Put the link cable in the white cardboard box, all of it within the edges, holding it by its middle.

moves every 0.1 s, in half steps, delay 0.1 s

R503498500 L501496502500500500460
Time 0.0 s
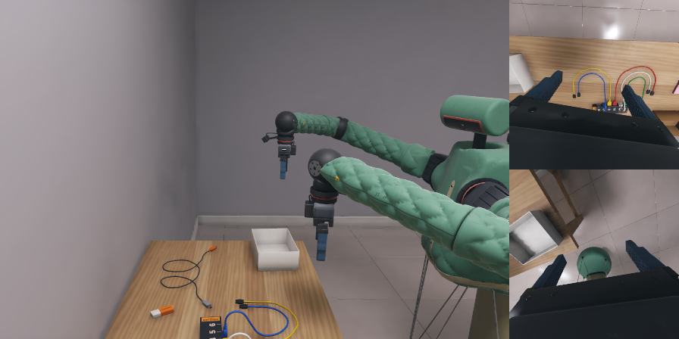C515 R534606634500600500515500599110e613569732 L544613476500600500485500401110e630577385

L491498511500506500460
L471500525500514500460
R502498503 L448504541500524500460
L429508555498532501460
L418508565500536503467e409456559
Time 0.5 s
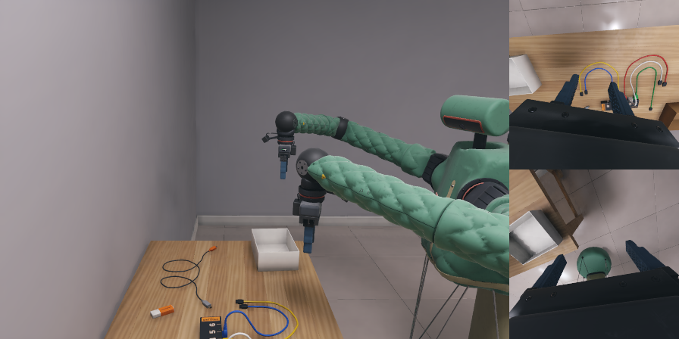C515 R534606634500600500515500599110e613569732 L536614482500600500472500404045e623574389

L418508565501536502500e410460563
L422510562501536502500e412468566
L420512561501536502500
L415512564501538502500
L417514566498538501500
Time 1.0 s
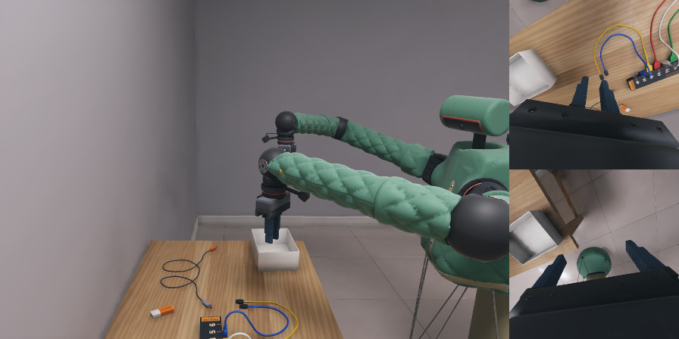C515 R534606634500600500515500599110e613569732 L512618499500600500441501419022e601565404

L418516565498538501500e415490581
L420518561501536502500e421498579
L422518559501536502500e425502582
L422522562500536503500
L422524562500536503500
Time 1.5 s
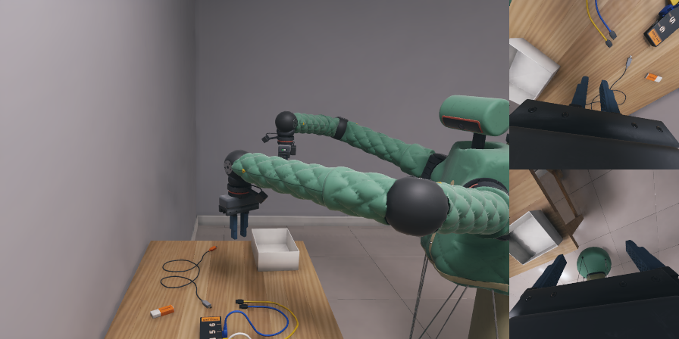C515 R534607634500600500515500599110e613569732 L489623516501600500417501445022e581562424

L420530561501538502500e428522592
L423534557501536502500e435522592
R503496500 L425538557500536503500
L432548553500536503500
L437562546501538502500
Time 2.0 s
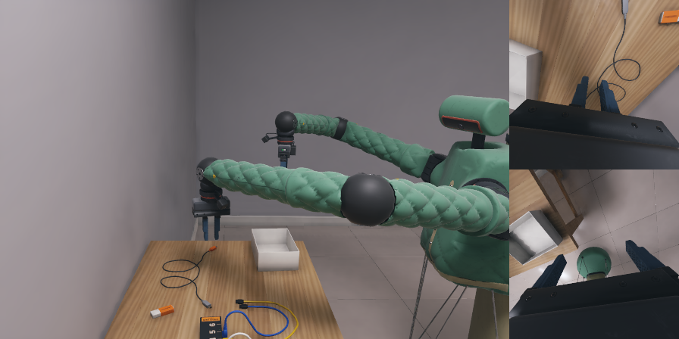C515 R534606635500600500515500599110e613569732 L468634532501600500403500477022e564567446

L454564532501532502500e457546571
L475556517500524503500
L493532505500514503500
L500512500
hold
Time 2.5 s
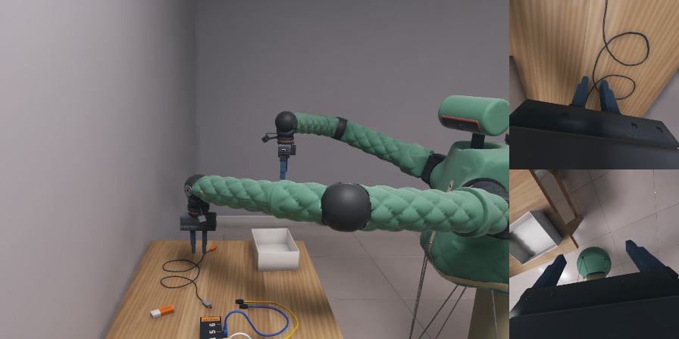C515 R534606635500600500515500599110e613569732 L459648538500600500400500499022e557576458

hold
hold
hold
hold
L505494497
hold
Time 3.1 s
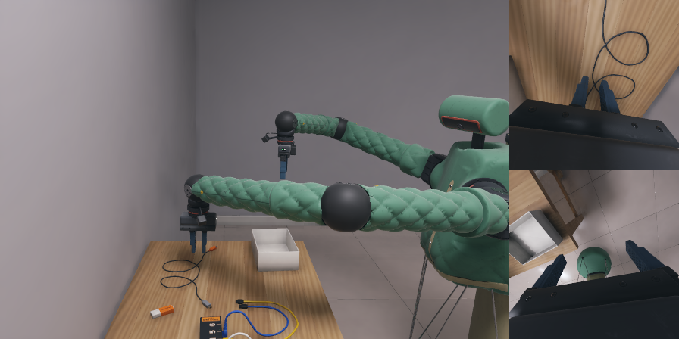C515 R534606635500600500515500599110e613569732 L458648539500600500400500499022e557576458

hold
hold
L502524499500502500500
L502552499
L502568499e487544519
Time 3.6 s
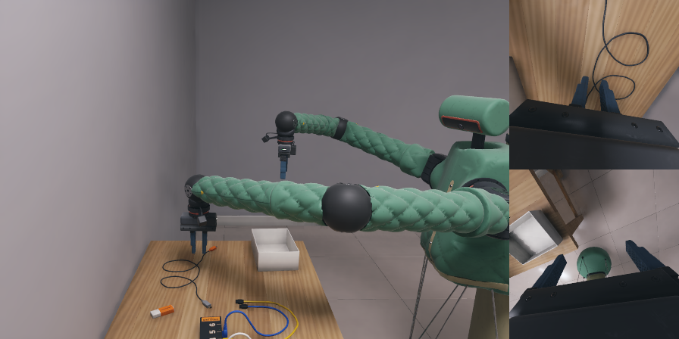C515 R534606635500600500515500599110e613569732 L459650538500600500400500500022e557577458

L502566499e486538522
L503550498
L504528499
L503516500
L503510500
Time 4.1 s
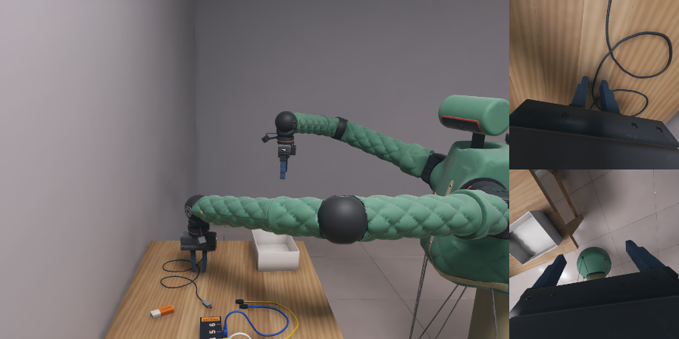C515 R534606635500600500515500599110e613569732 L459665538500600500400500500022e555583458

L502504499
hold
hold
L502502499500500500478
hold
hold
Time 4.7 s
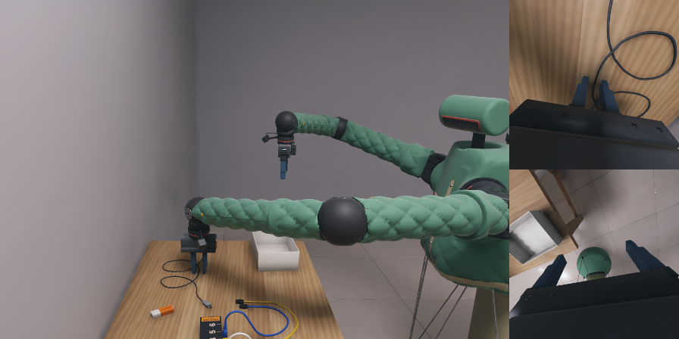C515 R534606635500600500515500599110e613569732 L459666538500600500400500500022e555584458

hold
hold
hold
L502488499
L502462499
L503428500e498476514
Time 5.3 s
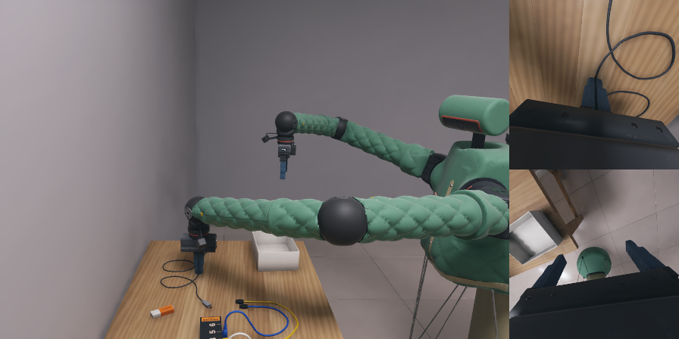C515 R534607635500600500515500599110e613569732 L459665538500600500400500500002e555584458

L504402499e497464517
L503386500e500464514
L502388499e498466518
L502392499e498466521
L500392500e498462526
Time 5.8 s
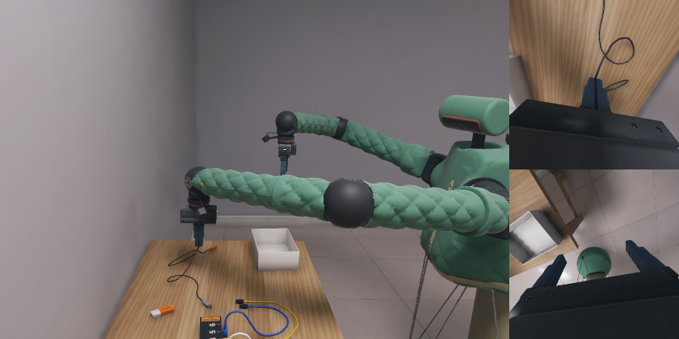C515 R534606635500600500515500599110e613569732 L459636538500600500400500500002e558570457

L502390499500502500500e497464527
L503390500500506500500e498464528
L503388500500512500500e497466531
L504392499500520500500e494470533
L502390499500524500500e495470535
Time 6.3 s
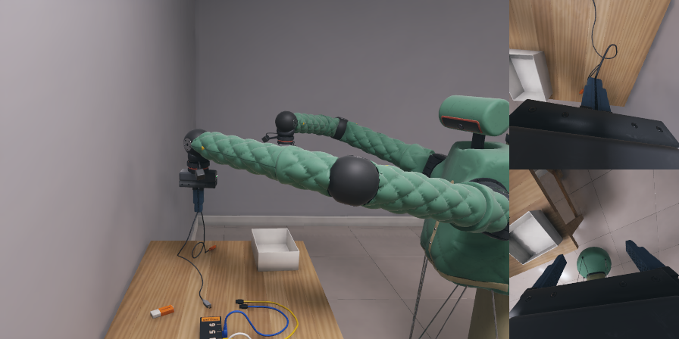C515 R534606635500600500515500599110e613569732 L459609538500600500400500507002e560560459

L502392499500522500500e494470541
L502392499500524500500e494472543
L503390500500524500500e494470548
L502388499500524500500e495466552
L504392499500524500500e495468555
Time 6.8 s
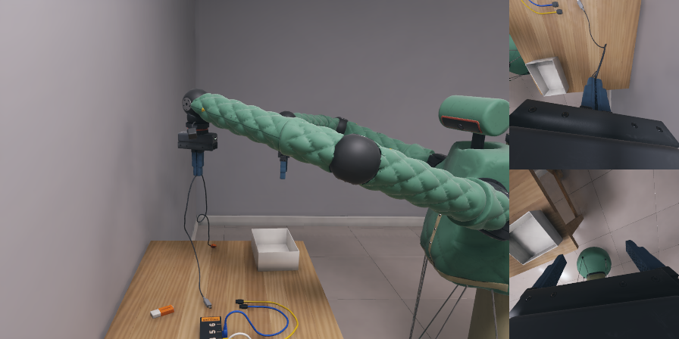C515 R534606635500600500515500599110e613569732 L459580538500600501404500529002e561549465

L504398499498524501500e493472556
L502412499498524501500e493478556
L502430499500524500500e492482555
L503440498500524500500
L503446498500524500500
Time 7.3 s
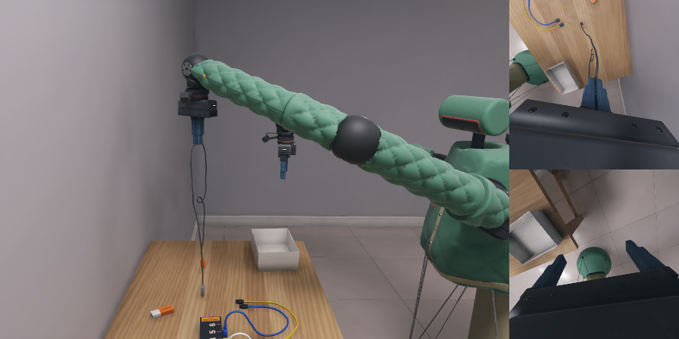C515 R534606635500600500515500599110e613569732 L459556538500600500414500550002e563539474

L503448498500524500500
L503450498500524500500
L504448499500524500500
L512442506500524500500e497486556
L528434519498524501500e502476552
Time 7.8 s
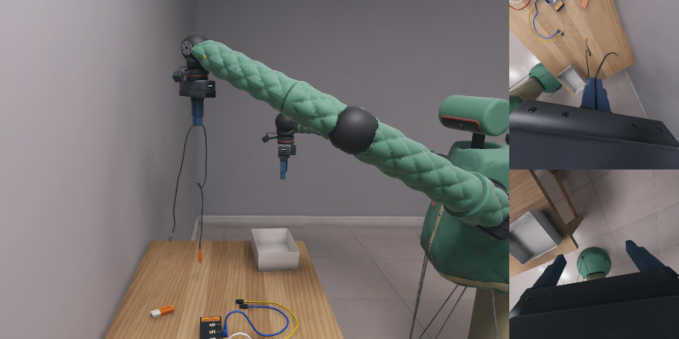C515 R534606635500600500515500599110e613569732 L459541538501600500429500571002e564533483

L541424527500524503500e506472550
L545426529500522500500e507476551
L543436531500524500500e504478548
L543460531500524500500e502486530
L549480534500524500500e509484513
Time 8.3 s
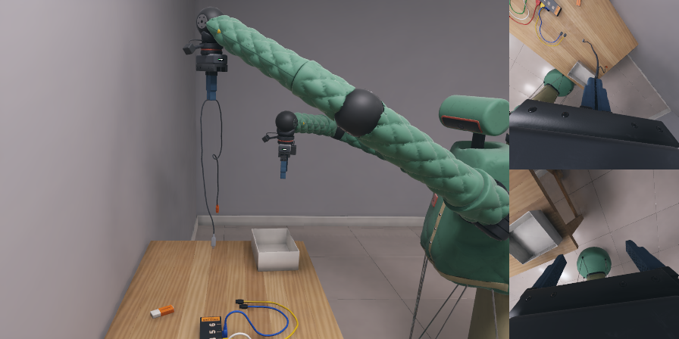C515 R534606635500600500515500599110e613569732 L470524547500600500447500585002e568523487

L559492542502524499500e519470503
L573494552502524499500e525466497
L581496556502522499500e515482497
L583496559502522499500e504496502
L582498562502524499500e499500506
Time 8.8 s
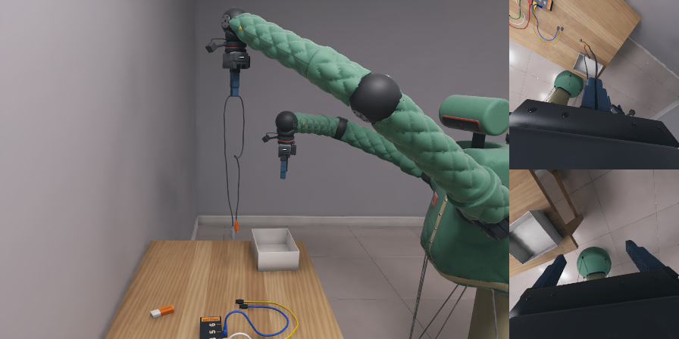C515 R534606635500600500515500599110e613569732 L487523560500600500465500594002e575515482

L576498559502526499500e497500510
L567498551500524500500e495502513
L563498544500524500500e493504515
L553496534502524499500e491506516
L544496528502522499500e490508517
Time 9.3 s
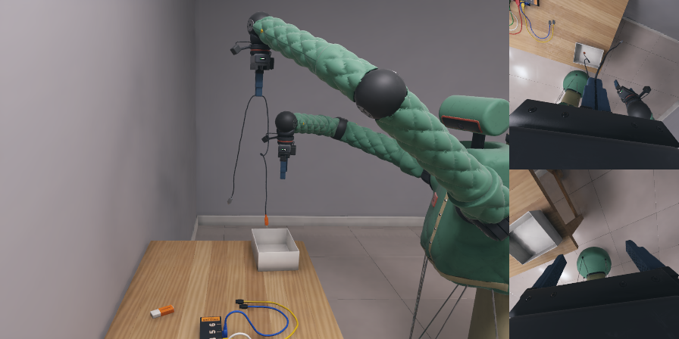C515 R534606635500600500515500599110e613569732 L505523575500600500488500599002e578513481

L541498527502520499500e488508518
L539498529500516500500e489504520
L537496525500508500500e492502520
L529496517
L513498505
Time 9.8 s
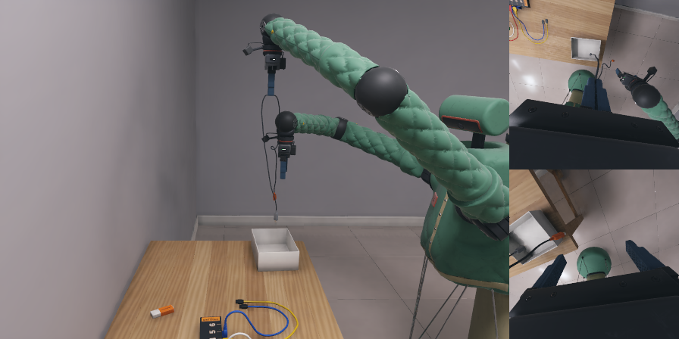C515 R534607635500600500515500599110e613569732 L515523583500600500502500600002e578512482

L503498498
hold
hold
hold
hold
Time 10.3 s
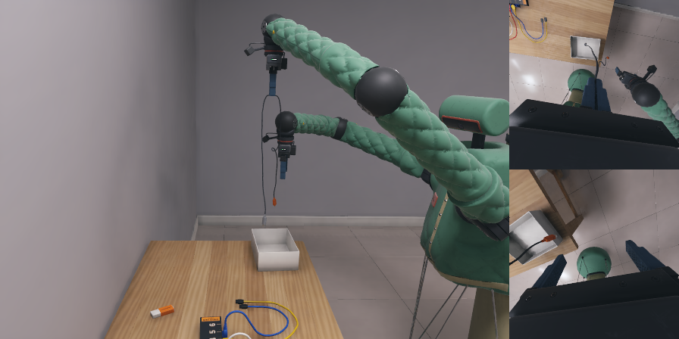C515 R534606635500600500515500599110e613569731 L516523584500600500502500600002e578512482

L505496497
hold
hold
hold
hold
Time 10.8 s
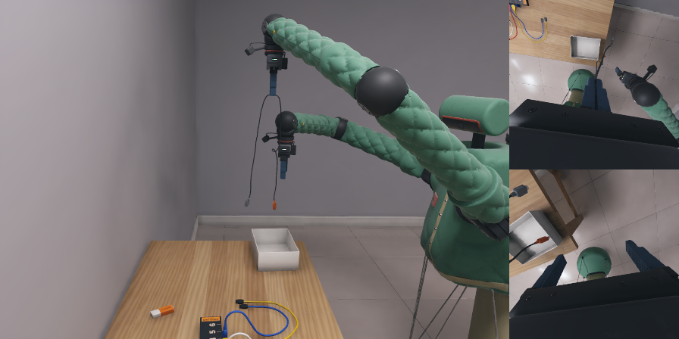C515 R534606635500600500515500599110e613569732 L516523584500600500502500600002e578512482

hold
hold
hold
hold
hold
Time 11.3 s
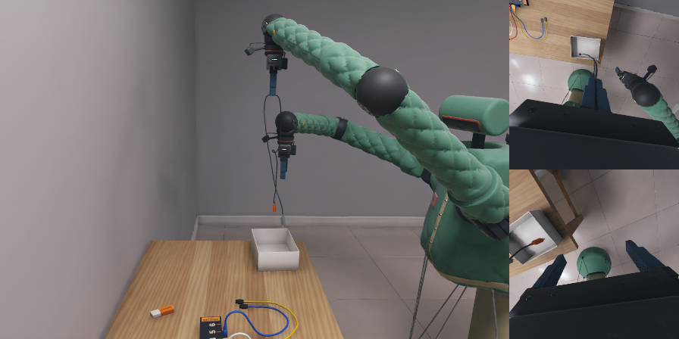C515 R534606635500600500515500599110e613569732 L516523584500600500502500600002e578512482

hold
hold
hold
hold
hold
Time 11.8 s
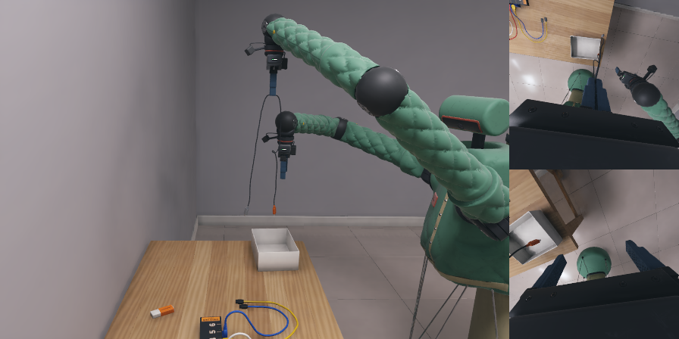C515 R534606635500600500515500599110e613569732 L516523584500600500502500600002e578512482

hold
hold
hold
hold
hold
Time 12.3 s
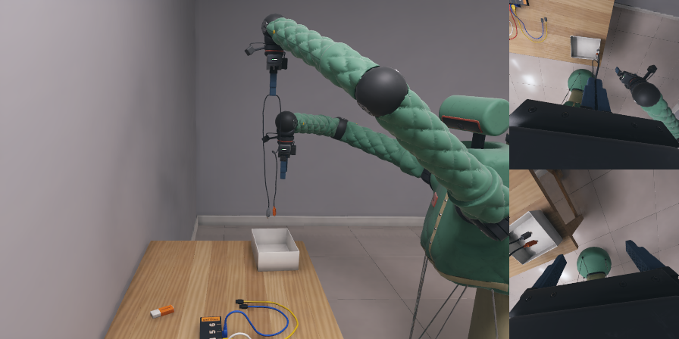C515 R534606635500600500515500599110e613569732 L516523584500600500502500600002e578512482

hold
hold
hold
hold
hold
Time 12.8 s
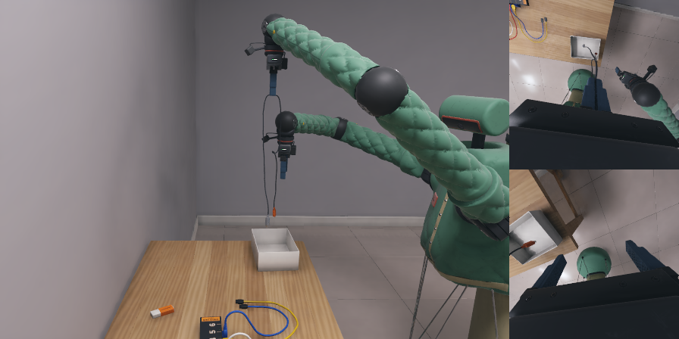C515 R534606635500600500515500599110e613569732 L516523584500600500502500600002e578512482

hold
hold
hold
hold
hold
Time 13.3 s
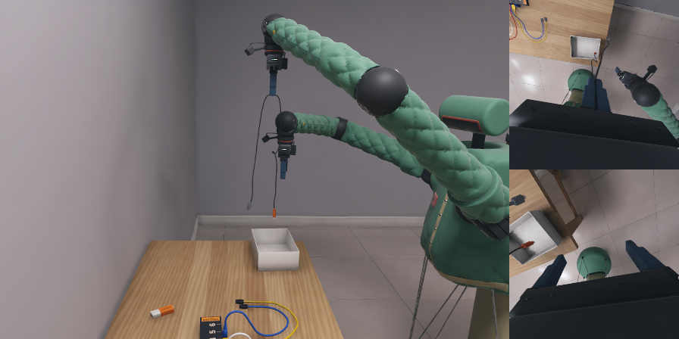C515 R534606635500600500515500599110e613569732 L516523584500600500502500600002e578512482

hold
hold
hold
hold
hold
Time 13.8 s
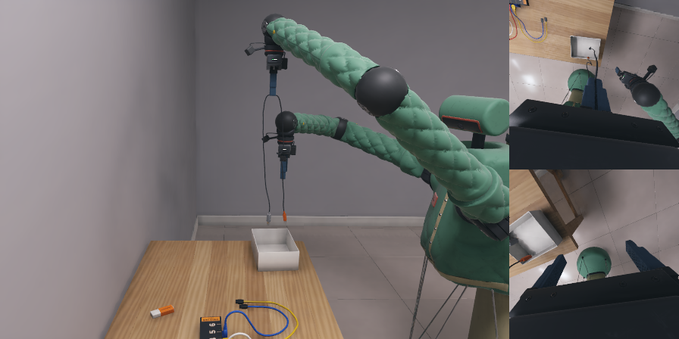C515 R534606635500600500515500599110e613569732 L516523584500600500502500600002e578512482

hold
hold
hold
hold
hold
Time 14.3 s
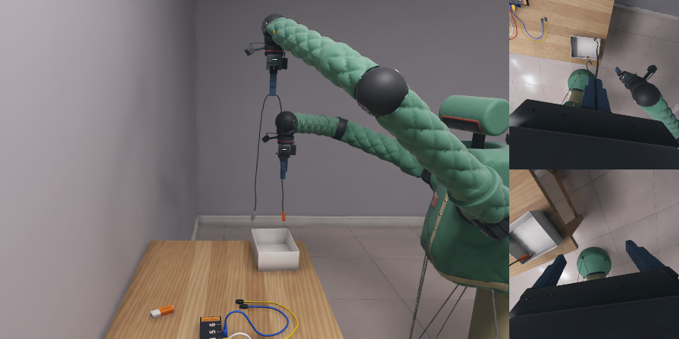C515 R534606635500600500515500599110e613569732 L516523584500600500502500600002e578512482

hold
hold
hold
hold
hold
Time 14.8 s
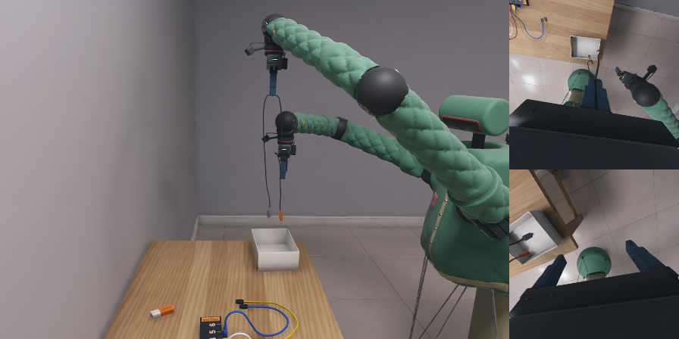C515 R534606635500600500515500599110e613569732 L516523584500600500502500600002e578512482

hold
hold
hold
hold
hold
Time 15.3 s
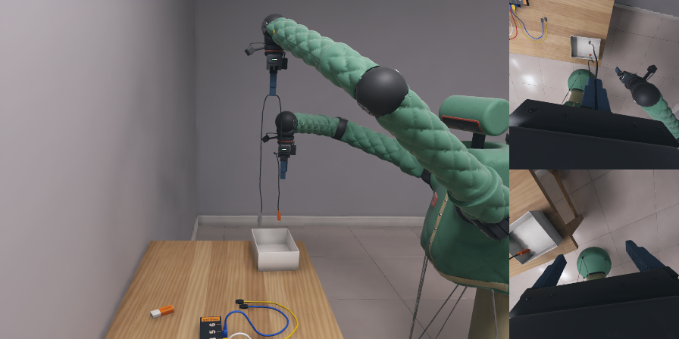C515 R534606635500600500515500599110e613569732 L516523584500600500502500600002e578512482

hold
hold
hold
hold
hold
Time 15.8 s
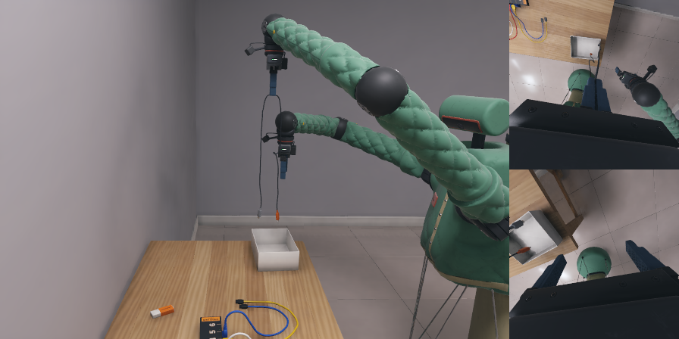C515 R534606635500600500515500599110e613569732 L516523584500600500502500600002e578512482

hold
hold
hold
hold
hold
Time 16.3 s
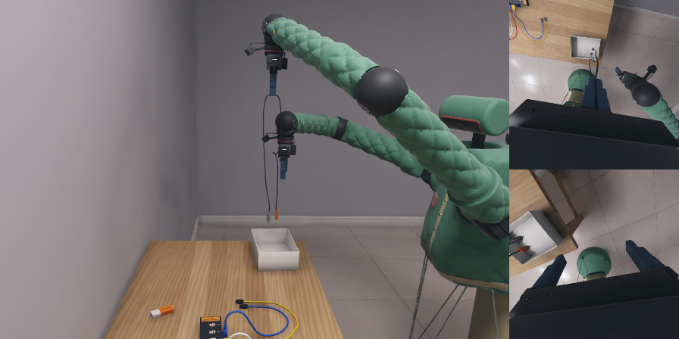C515 R534606635500600500515500599110e613569732 L516523584500600500502500600002e578512482

hold
hold
hold
hold
hold
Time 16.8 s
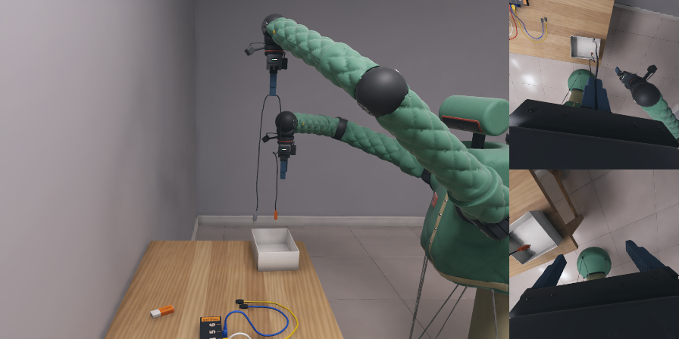C515 R534606635500600500515500599110e613569732 L516523584500600500502500600002e578512482

hold
hold
hold
hold
hold
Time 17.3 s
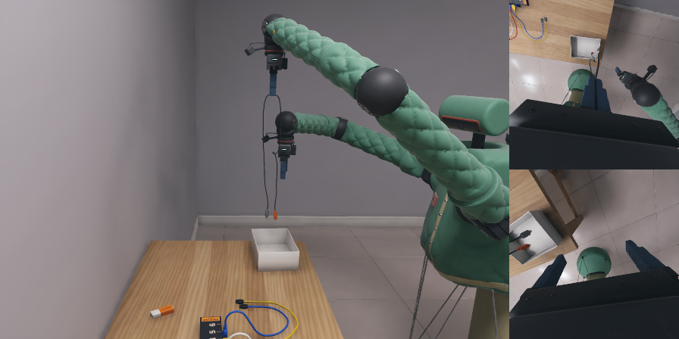C515 R534606635500600500515500599110e613569732 L516523584500600500502500600002e578512482

hold
hold
hold
hold
hold
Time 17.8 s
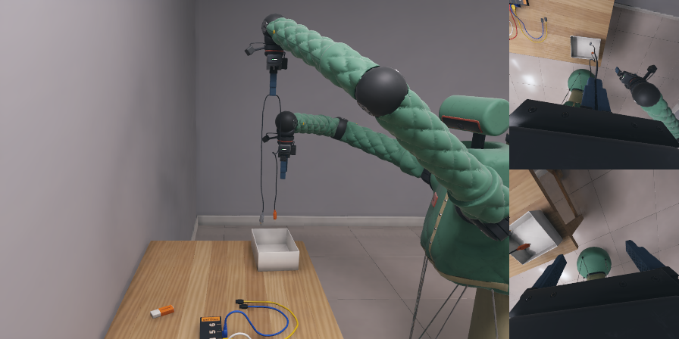C515 R534606635500600500515500599110e613569732 L516523584500600500502500600002e578512482

hold
hold
hold
hold
hold
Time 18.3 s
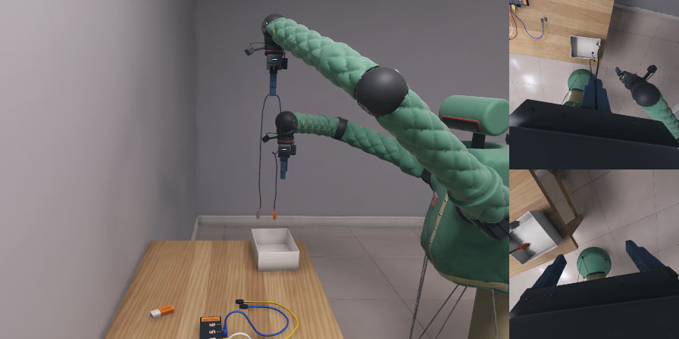C515 R534606635500600500515500599110e613569732 L516523584500600500502500600002e578512482

hold
hold
hold
hold
hold
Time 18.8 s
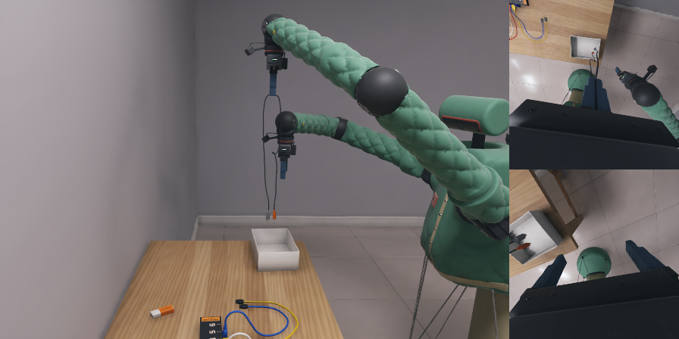C515 R534606635500600500515500599110e613569732 L516523584500600500502500600002e578512482

hold
hold
hold
hold
hold
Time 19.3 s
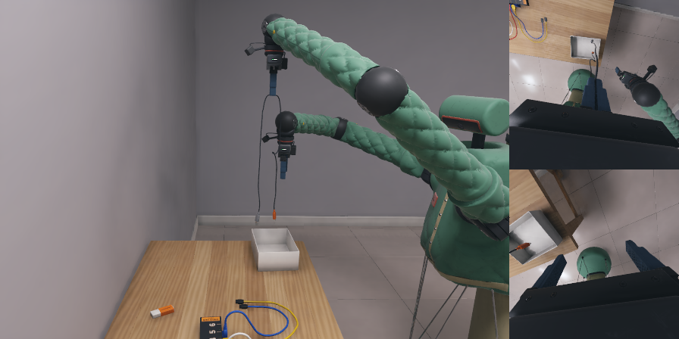C515 R534606635500600500515500599110e613569732 L516523584500600500502500600002e578512482

hold
hold
hold
hold
hold
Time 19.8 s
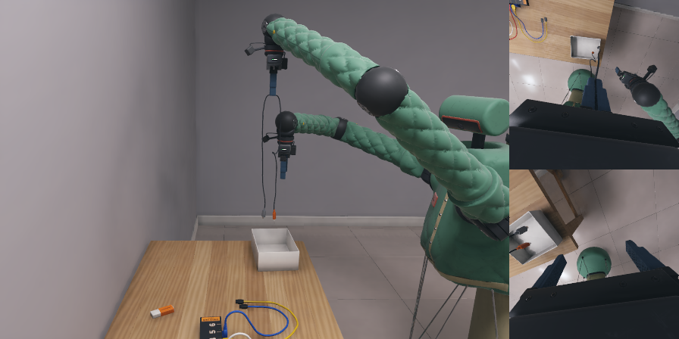C515 R534606635500600500515500599110e613569732 L516523584500600500502500600002e578512482

hold
hold
hold
hold
hold
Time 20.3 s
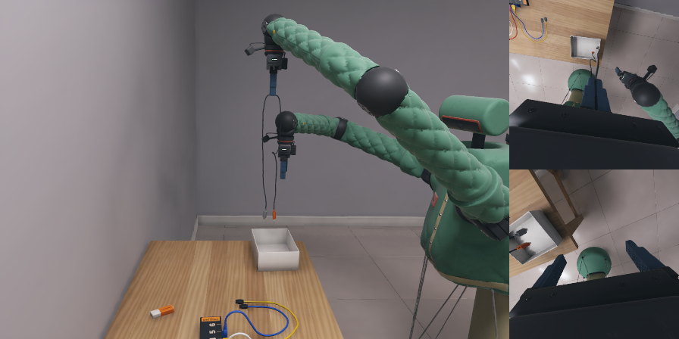C515 R534606635500600500515500599110e613569732 L516523584500600500502500600002e578512482

hold
hold
hold
hold
hold
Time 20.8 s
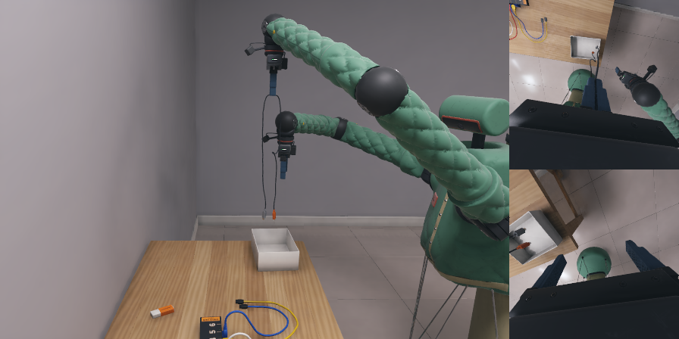C515 R534606635500600500515500599110e613569732 L516523584500600500502500600002e578512482

hold
hold
hold
hold
hold
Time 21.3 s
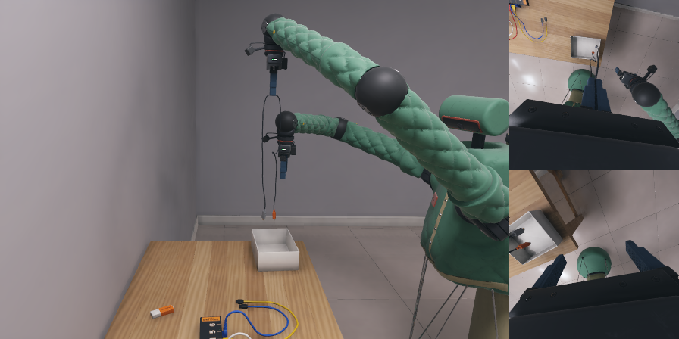C515 R534606635500600500515500599110e613569732 L516523584500600500502500600002e578512482

hold
hold
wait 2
L503500498
L502516499500502500500
L500538500
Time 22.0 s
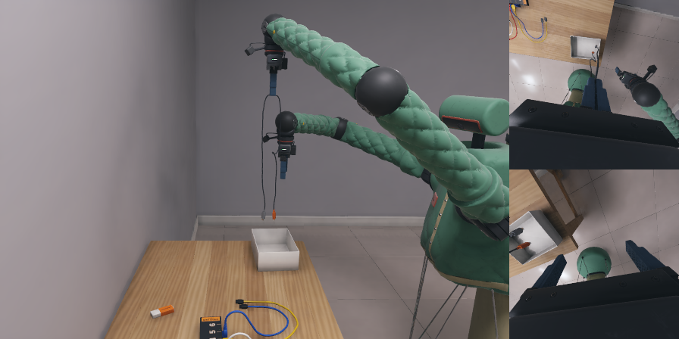C515 R534606635500600500515500599110e613569732 L516523584500600500502500600002e578512482

L497564500500504500500e477532492
L499578496e479534483
L509582481503496500500e481538467
L521576463503490500500e488538452
L529552441500482500500e502528440
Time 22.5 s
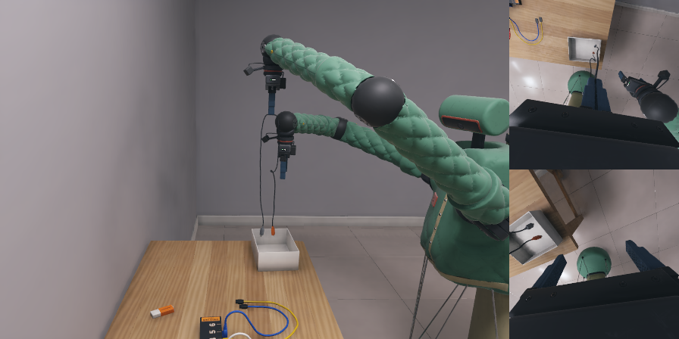C515 R534607635500600500515500599110e613569731 L516542583500600500502500600002e575518475

L536534426500472500500e513518432
L538524418500460500500e523514428
L534520415500450500500e527512430
L522522423500442497500e526510443
L512524433500438497500e524506454
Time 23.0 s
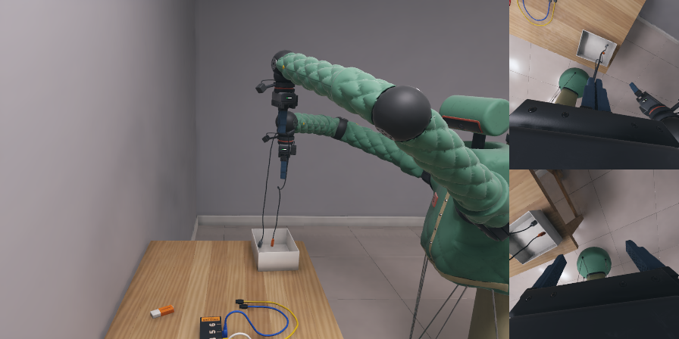C515 R534606635500600500515500599110e613569732 L525553564499600500472500596002e582522453

L505528448499438498500e516506467
L499528457500436500500e511504478
L494532467500438500500e505504487
L489534474500436500500e503504493
L487536482500436500500e497502502
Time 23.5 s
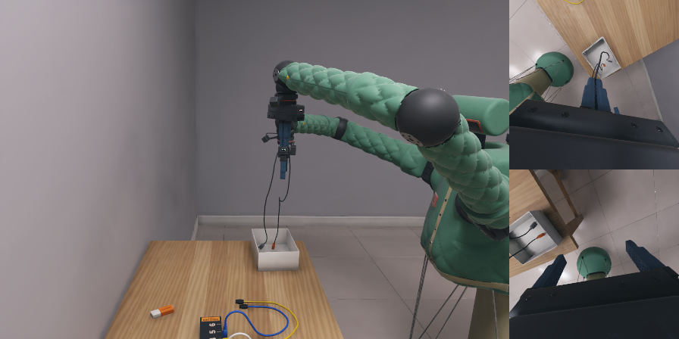C515 R534606635500600500515500599110e613569732 L525561550500600501422500563002e590522442

L488538489500438500500e493502507
L487538499500438500500e490498517
L488540511500436500500e486494525
L492538530498436501500e479490539
L496540547498436501500e475486554
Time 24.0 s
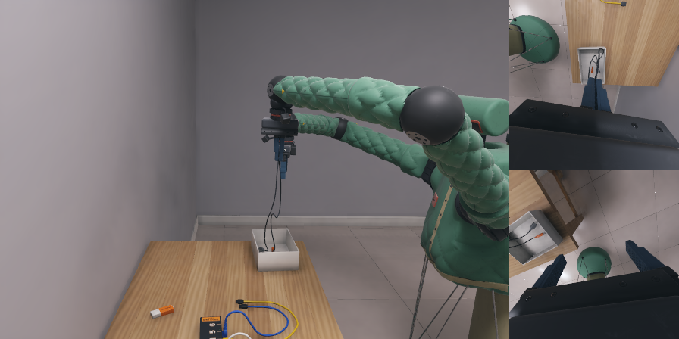C515 R534606634500600500515500599110e613569732 L520574549500600500400500501002e590519444

L501540565500440500500e473484566
L508540577500442500500e470482575
L513538581501446502500e469482578
L516542579501446502500e472484578
L516548575501448502500e472488578
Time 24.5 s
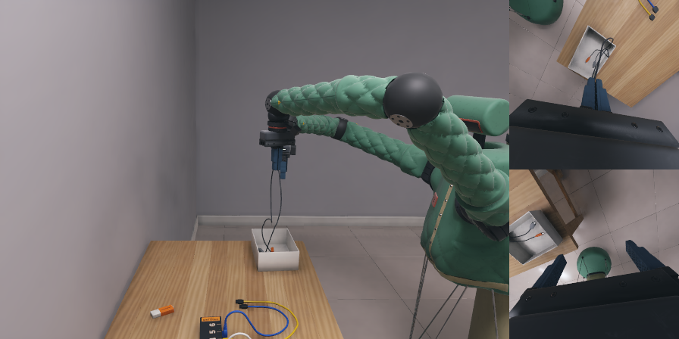C515 R534606635500600500515500599110e613569732 L521584566500600500412500453002e586514458

L513556571502450499500e470494579
L500560563502458499500e454522567
L486566556501464502500e440548557
L471568542501478502500e442554550
L462568529e448550548
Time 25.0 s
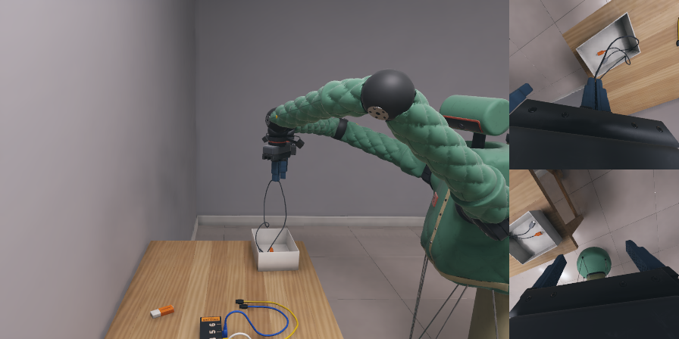C515 R534606635500600500515500599110e613569731 L521601585500600499440500420002e578514476

L462574509502508499500e451554532
L469572483501522502500e460556506
L482570457501534502500e468560476
L495564437501544502500e476558456
L506558428500554500500e483556444
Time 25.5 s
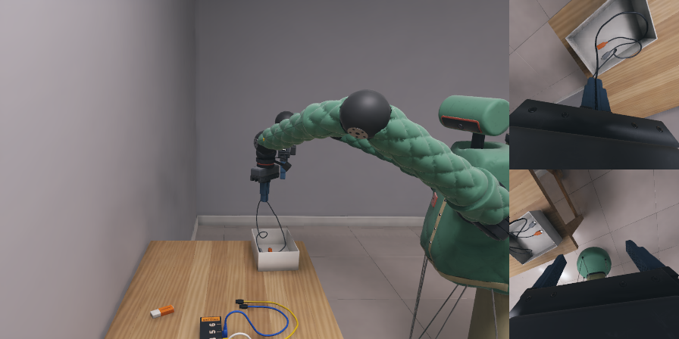C515 R534607635500600500515500599110e613569731 L512621585500600500431500428002e569526477

L509554425500558500500e488558440
L509550433500560500500e491556445
L509552435500562500500e492556450
L509552443500564500500e491556455
L509552450500564500500e491554462
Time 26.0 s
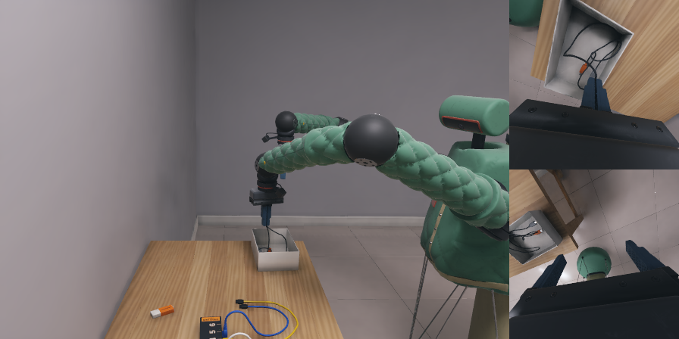C515 R534606635500600500515500599110e613569732 L514637567500600500403500474002e568538460

L507552458498562501500e489554471
L508554465498562501500e487554478
L510560469500564500500e486554480
L507558475501560502500e486550488
L508550480500552500500e488542494
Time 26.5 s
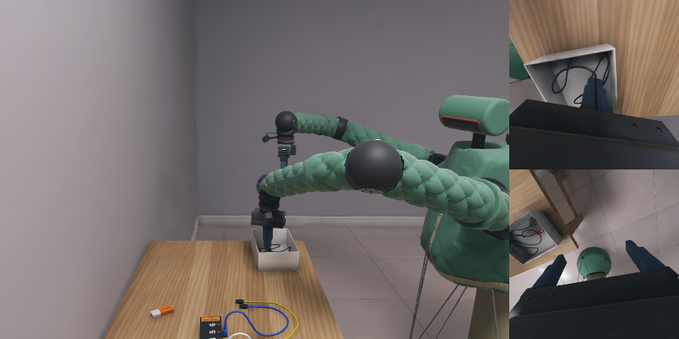C515 R534606635500600500515500599110e613569732 L516654555500600500408500539002e567553448

L506534488500536500500
L504514495500518500500
L503502498
hold
hold
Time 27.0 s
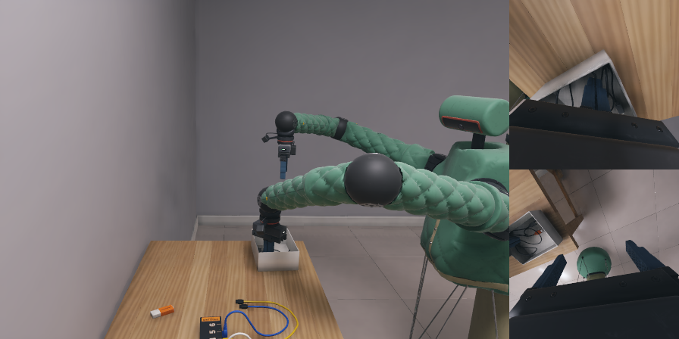C515 R534606635500600500515500599110e613569732 L517661553500600500419500559002e567556447

hold
hold
L500496500
hold
hold
L503498500
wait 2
L502498499500500500515
hold
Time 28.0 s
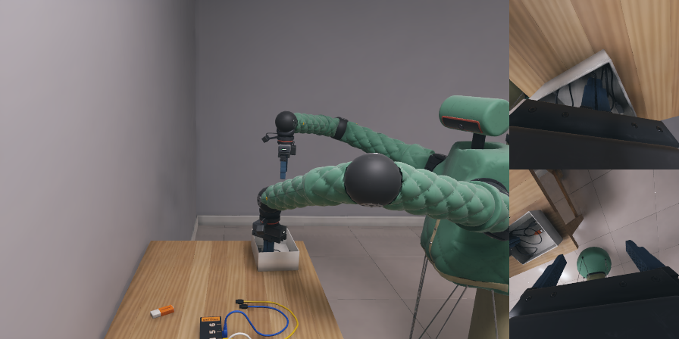C515 R534606635500600500515500599110e613569732 L516661553500600500419500559002e567556447

hold
hold
L503490500
L503470500
L503448500500500503500e503482505
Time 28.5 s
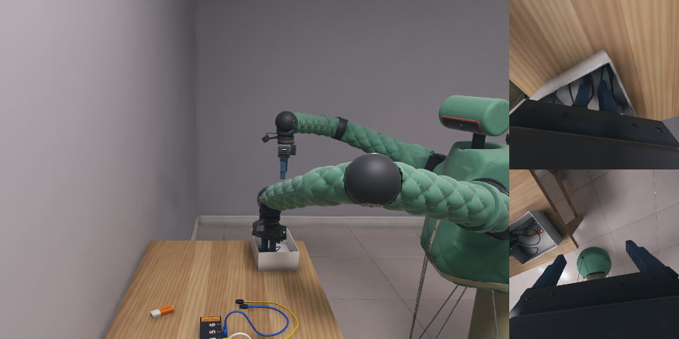C515 R534606635500600500515500599110e613569732 L516660553500600500419500559017e567556447

L503426505e506472505
L507410510e507470507
L509408513e507470510
L510408518e506470515
L513412525e502470520
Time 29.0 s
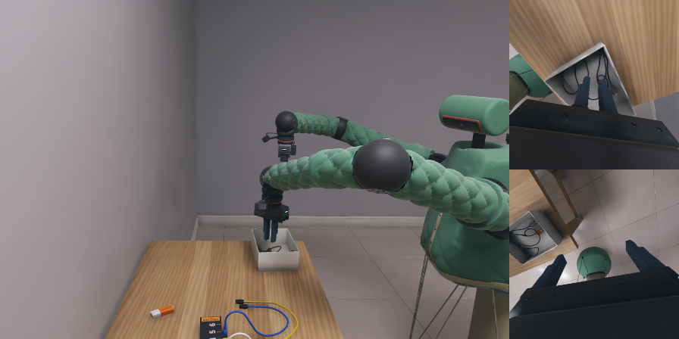C515 R534606635500600500515500599110e613569732 L518641555499600500419499559017e571547446

L516416530e501470526
L520416535e499468530
L524418542e496470537
L526424548e494470541
L525432546e493474542
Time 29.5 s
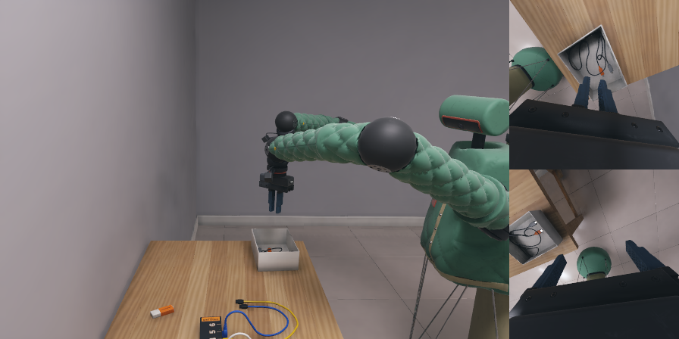C515 R534606635500600500515500599110e613569732 L522618564499600500419499559017e574536451

L520446539e492480537
L515464529e492490530
L509484513e491502519
Le491508511
hold
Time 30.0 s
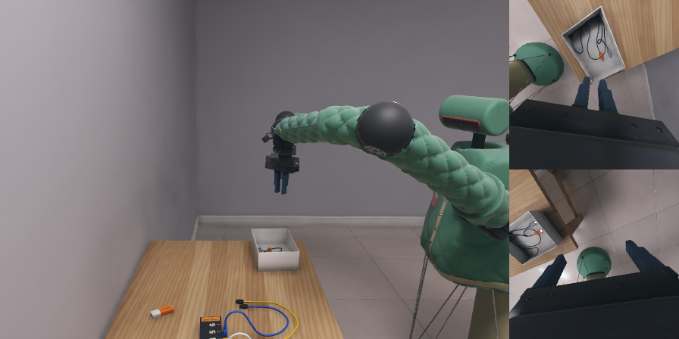C515 R534607635500600500515500599110e613569732 L526606573499600500419500559017e574530458

hold
hold
hold
hold
hold
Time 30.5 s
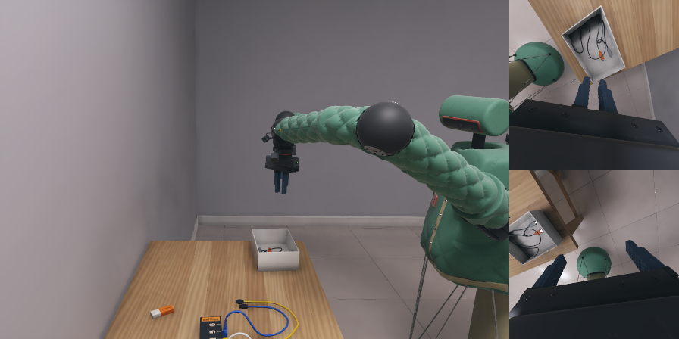C515 R534606635500600500515500599110e613569732 L526607573499600500419500559017e574530458

hold
hold
hold
hold
hold
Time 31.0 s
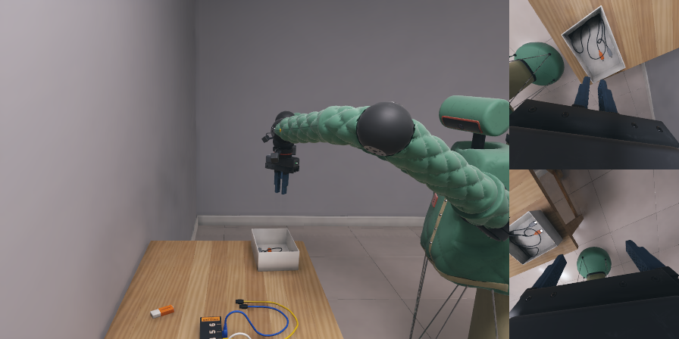C515 R534606635500600500515500599110e613569732 L526607573499600500419500559017e574530458

done
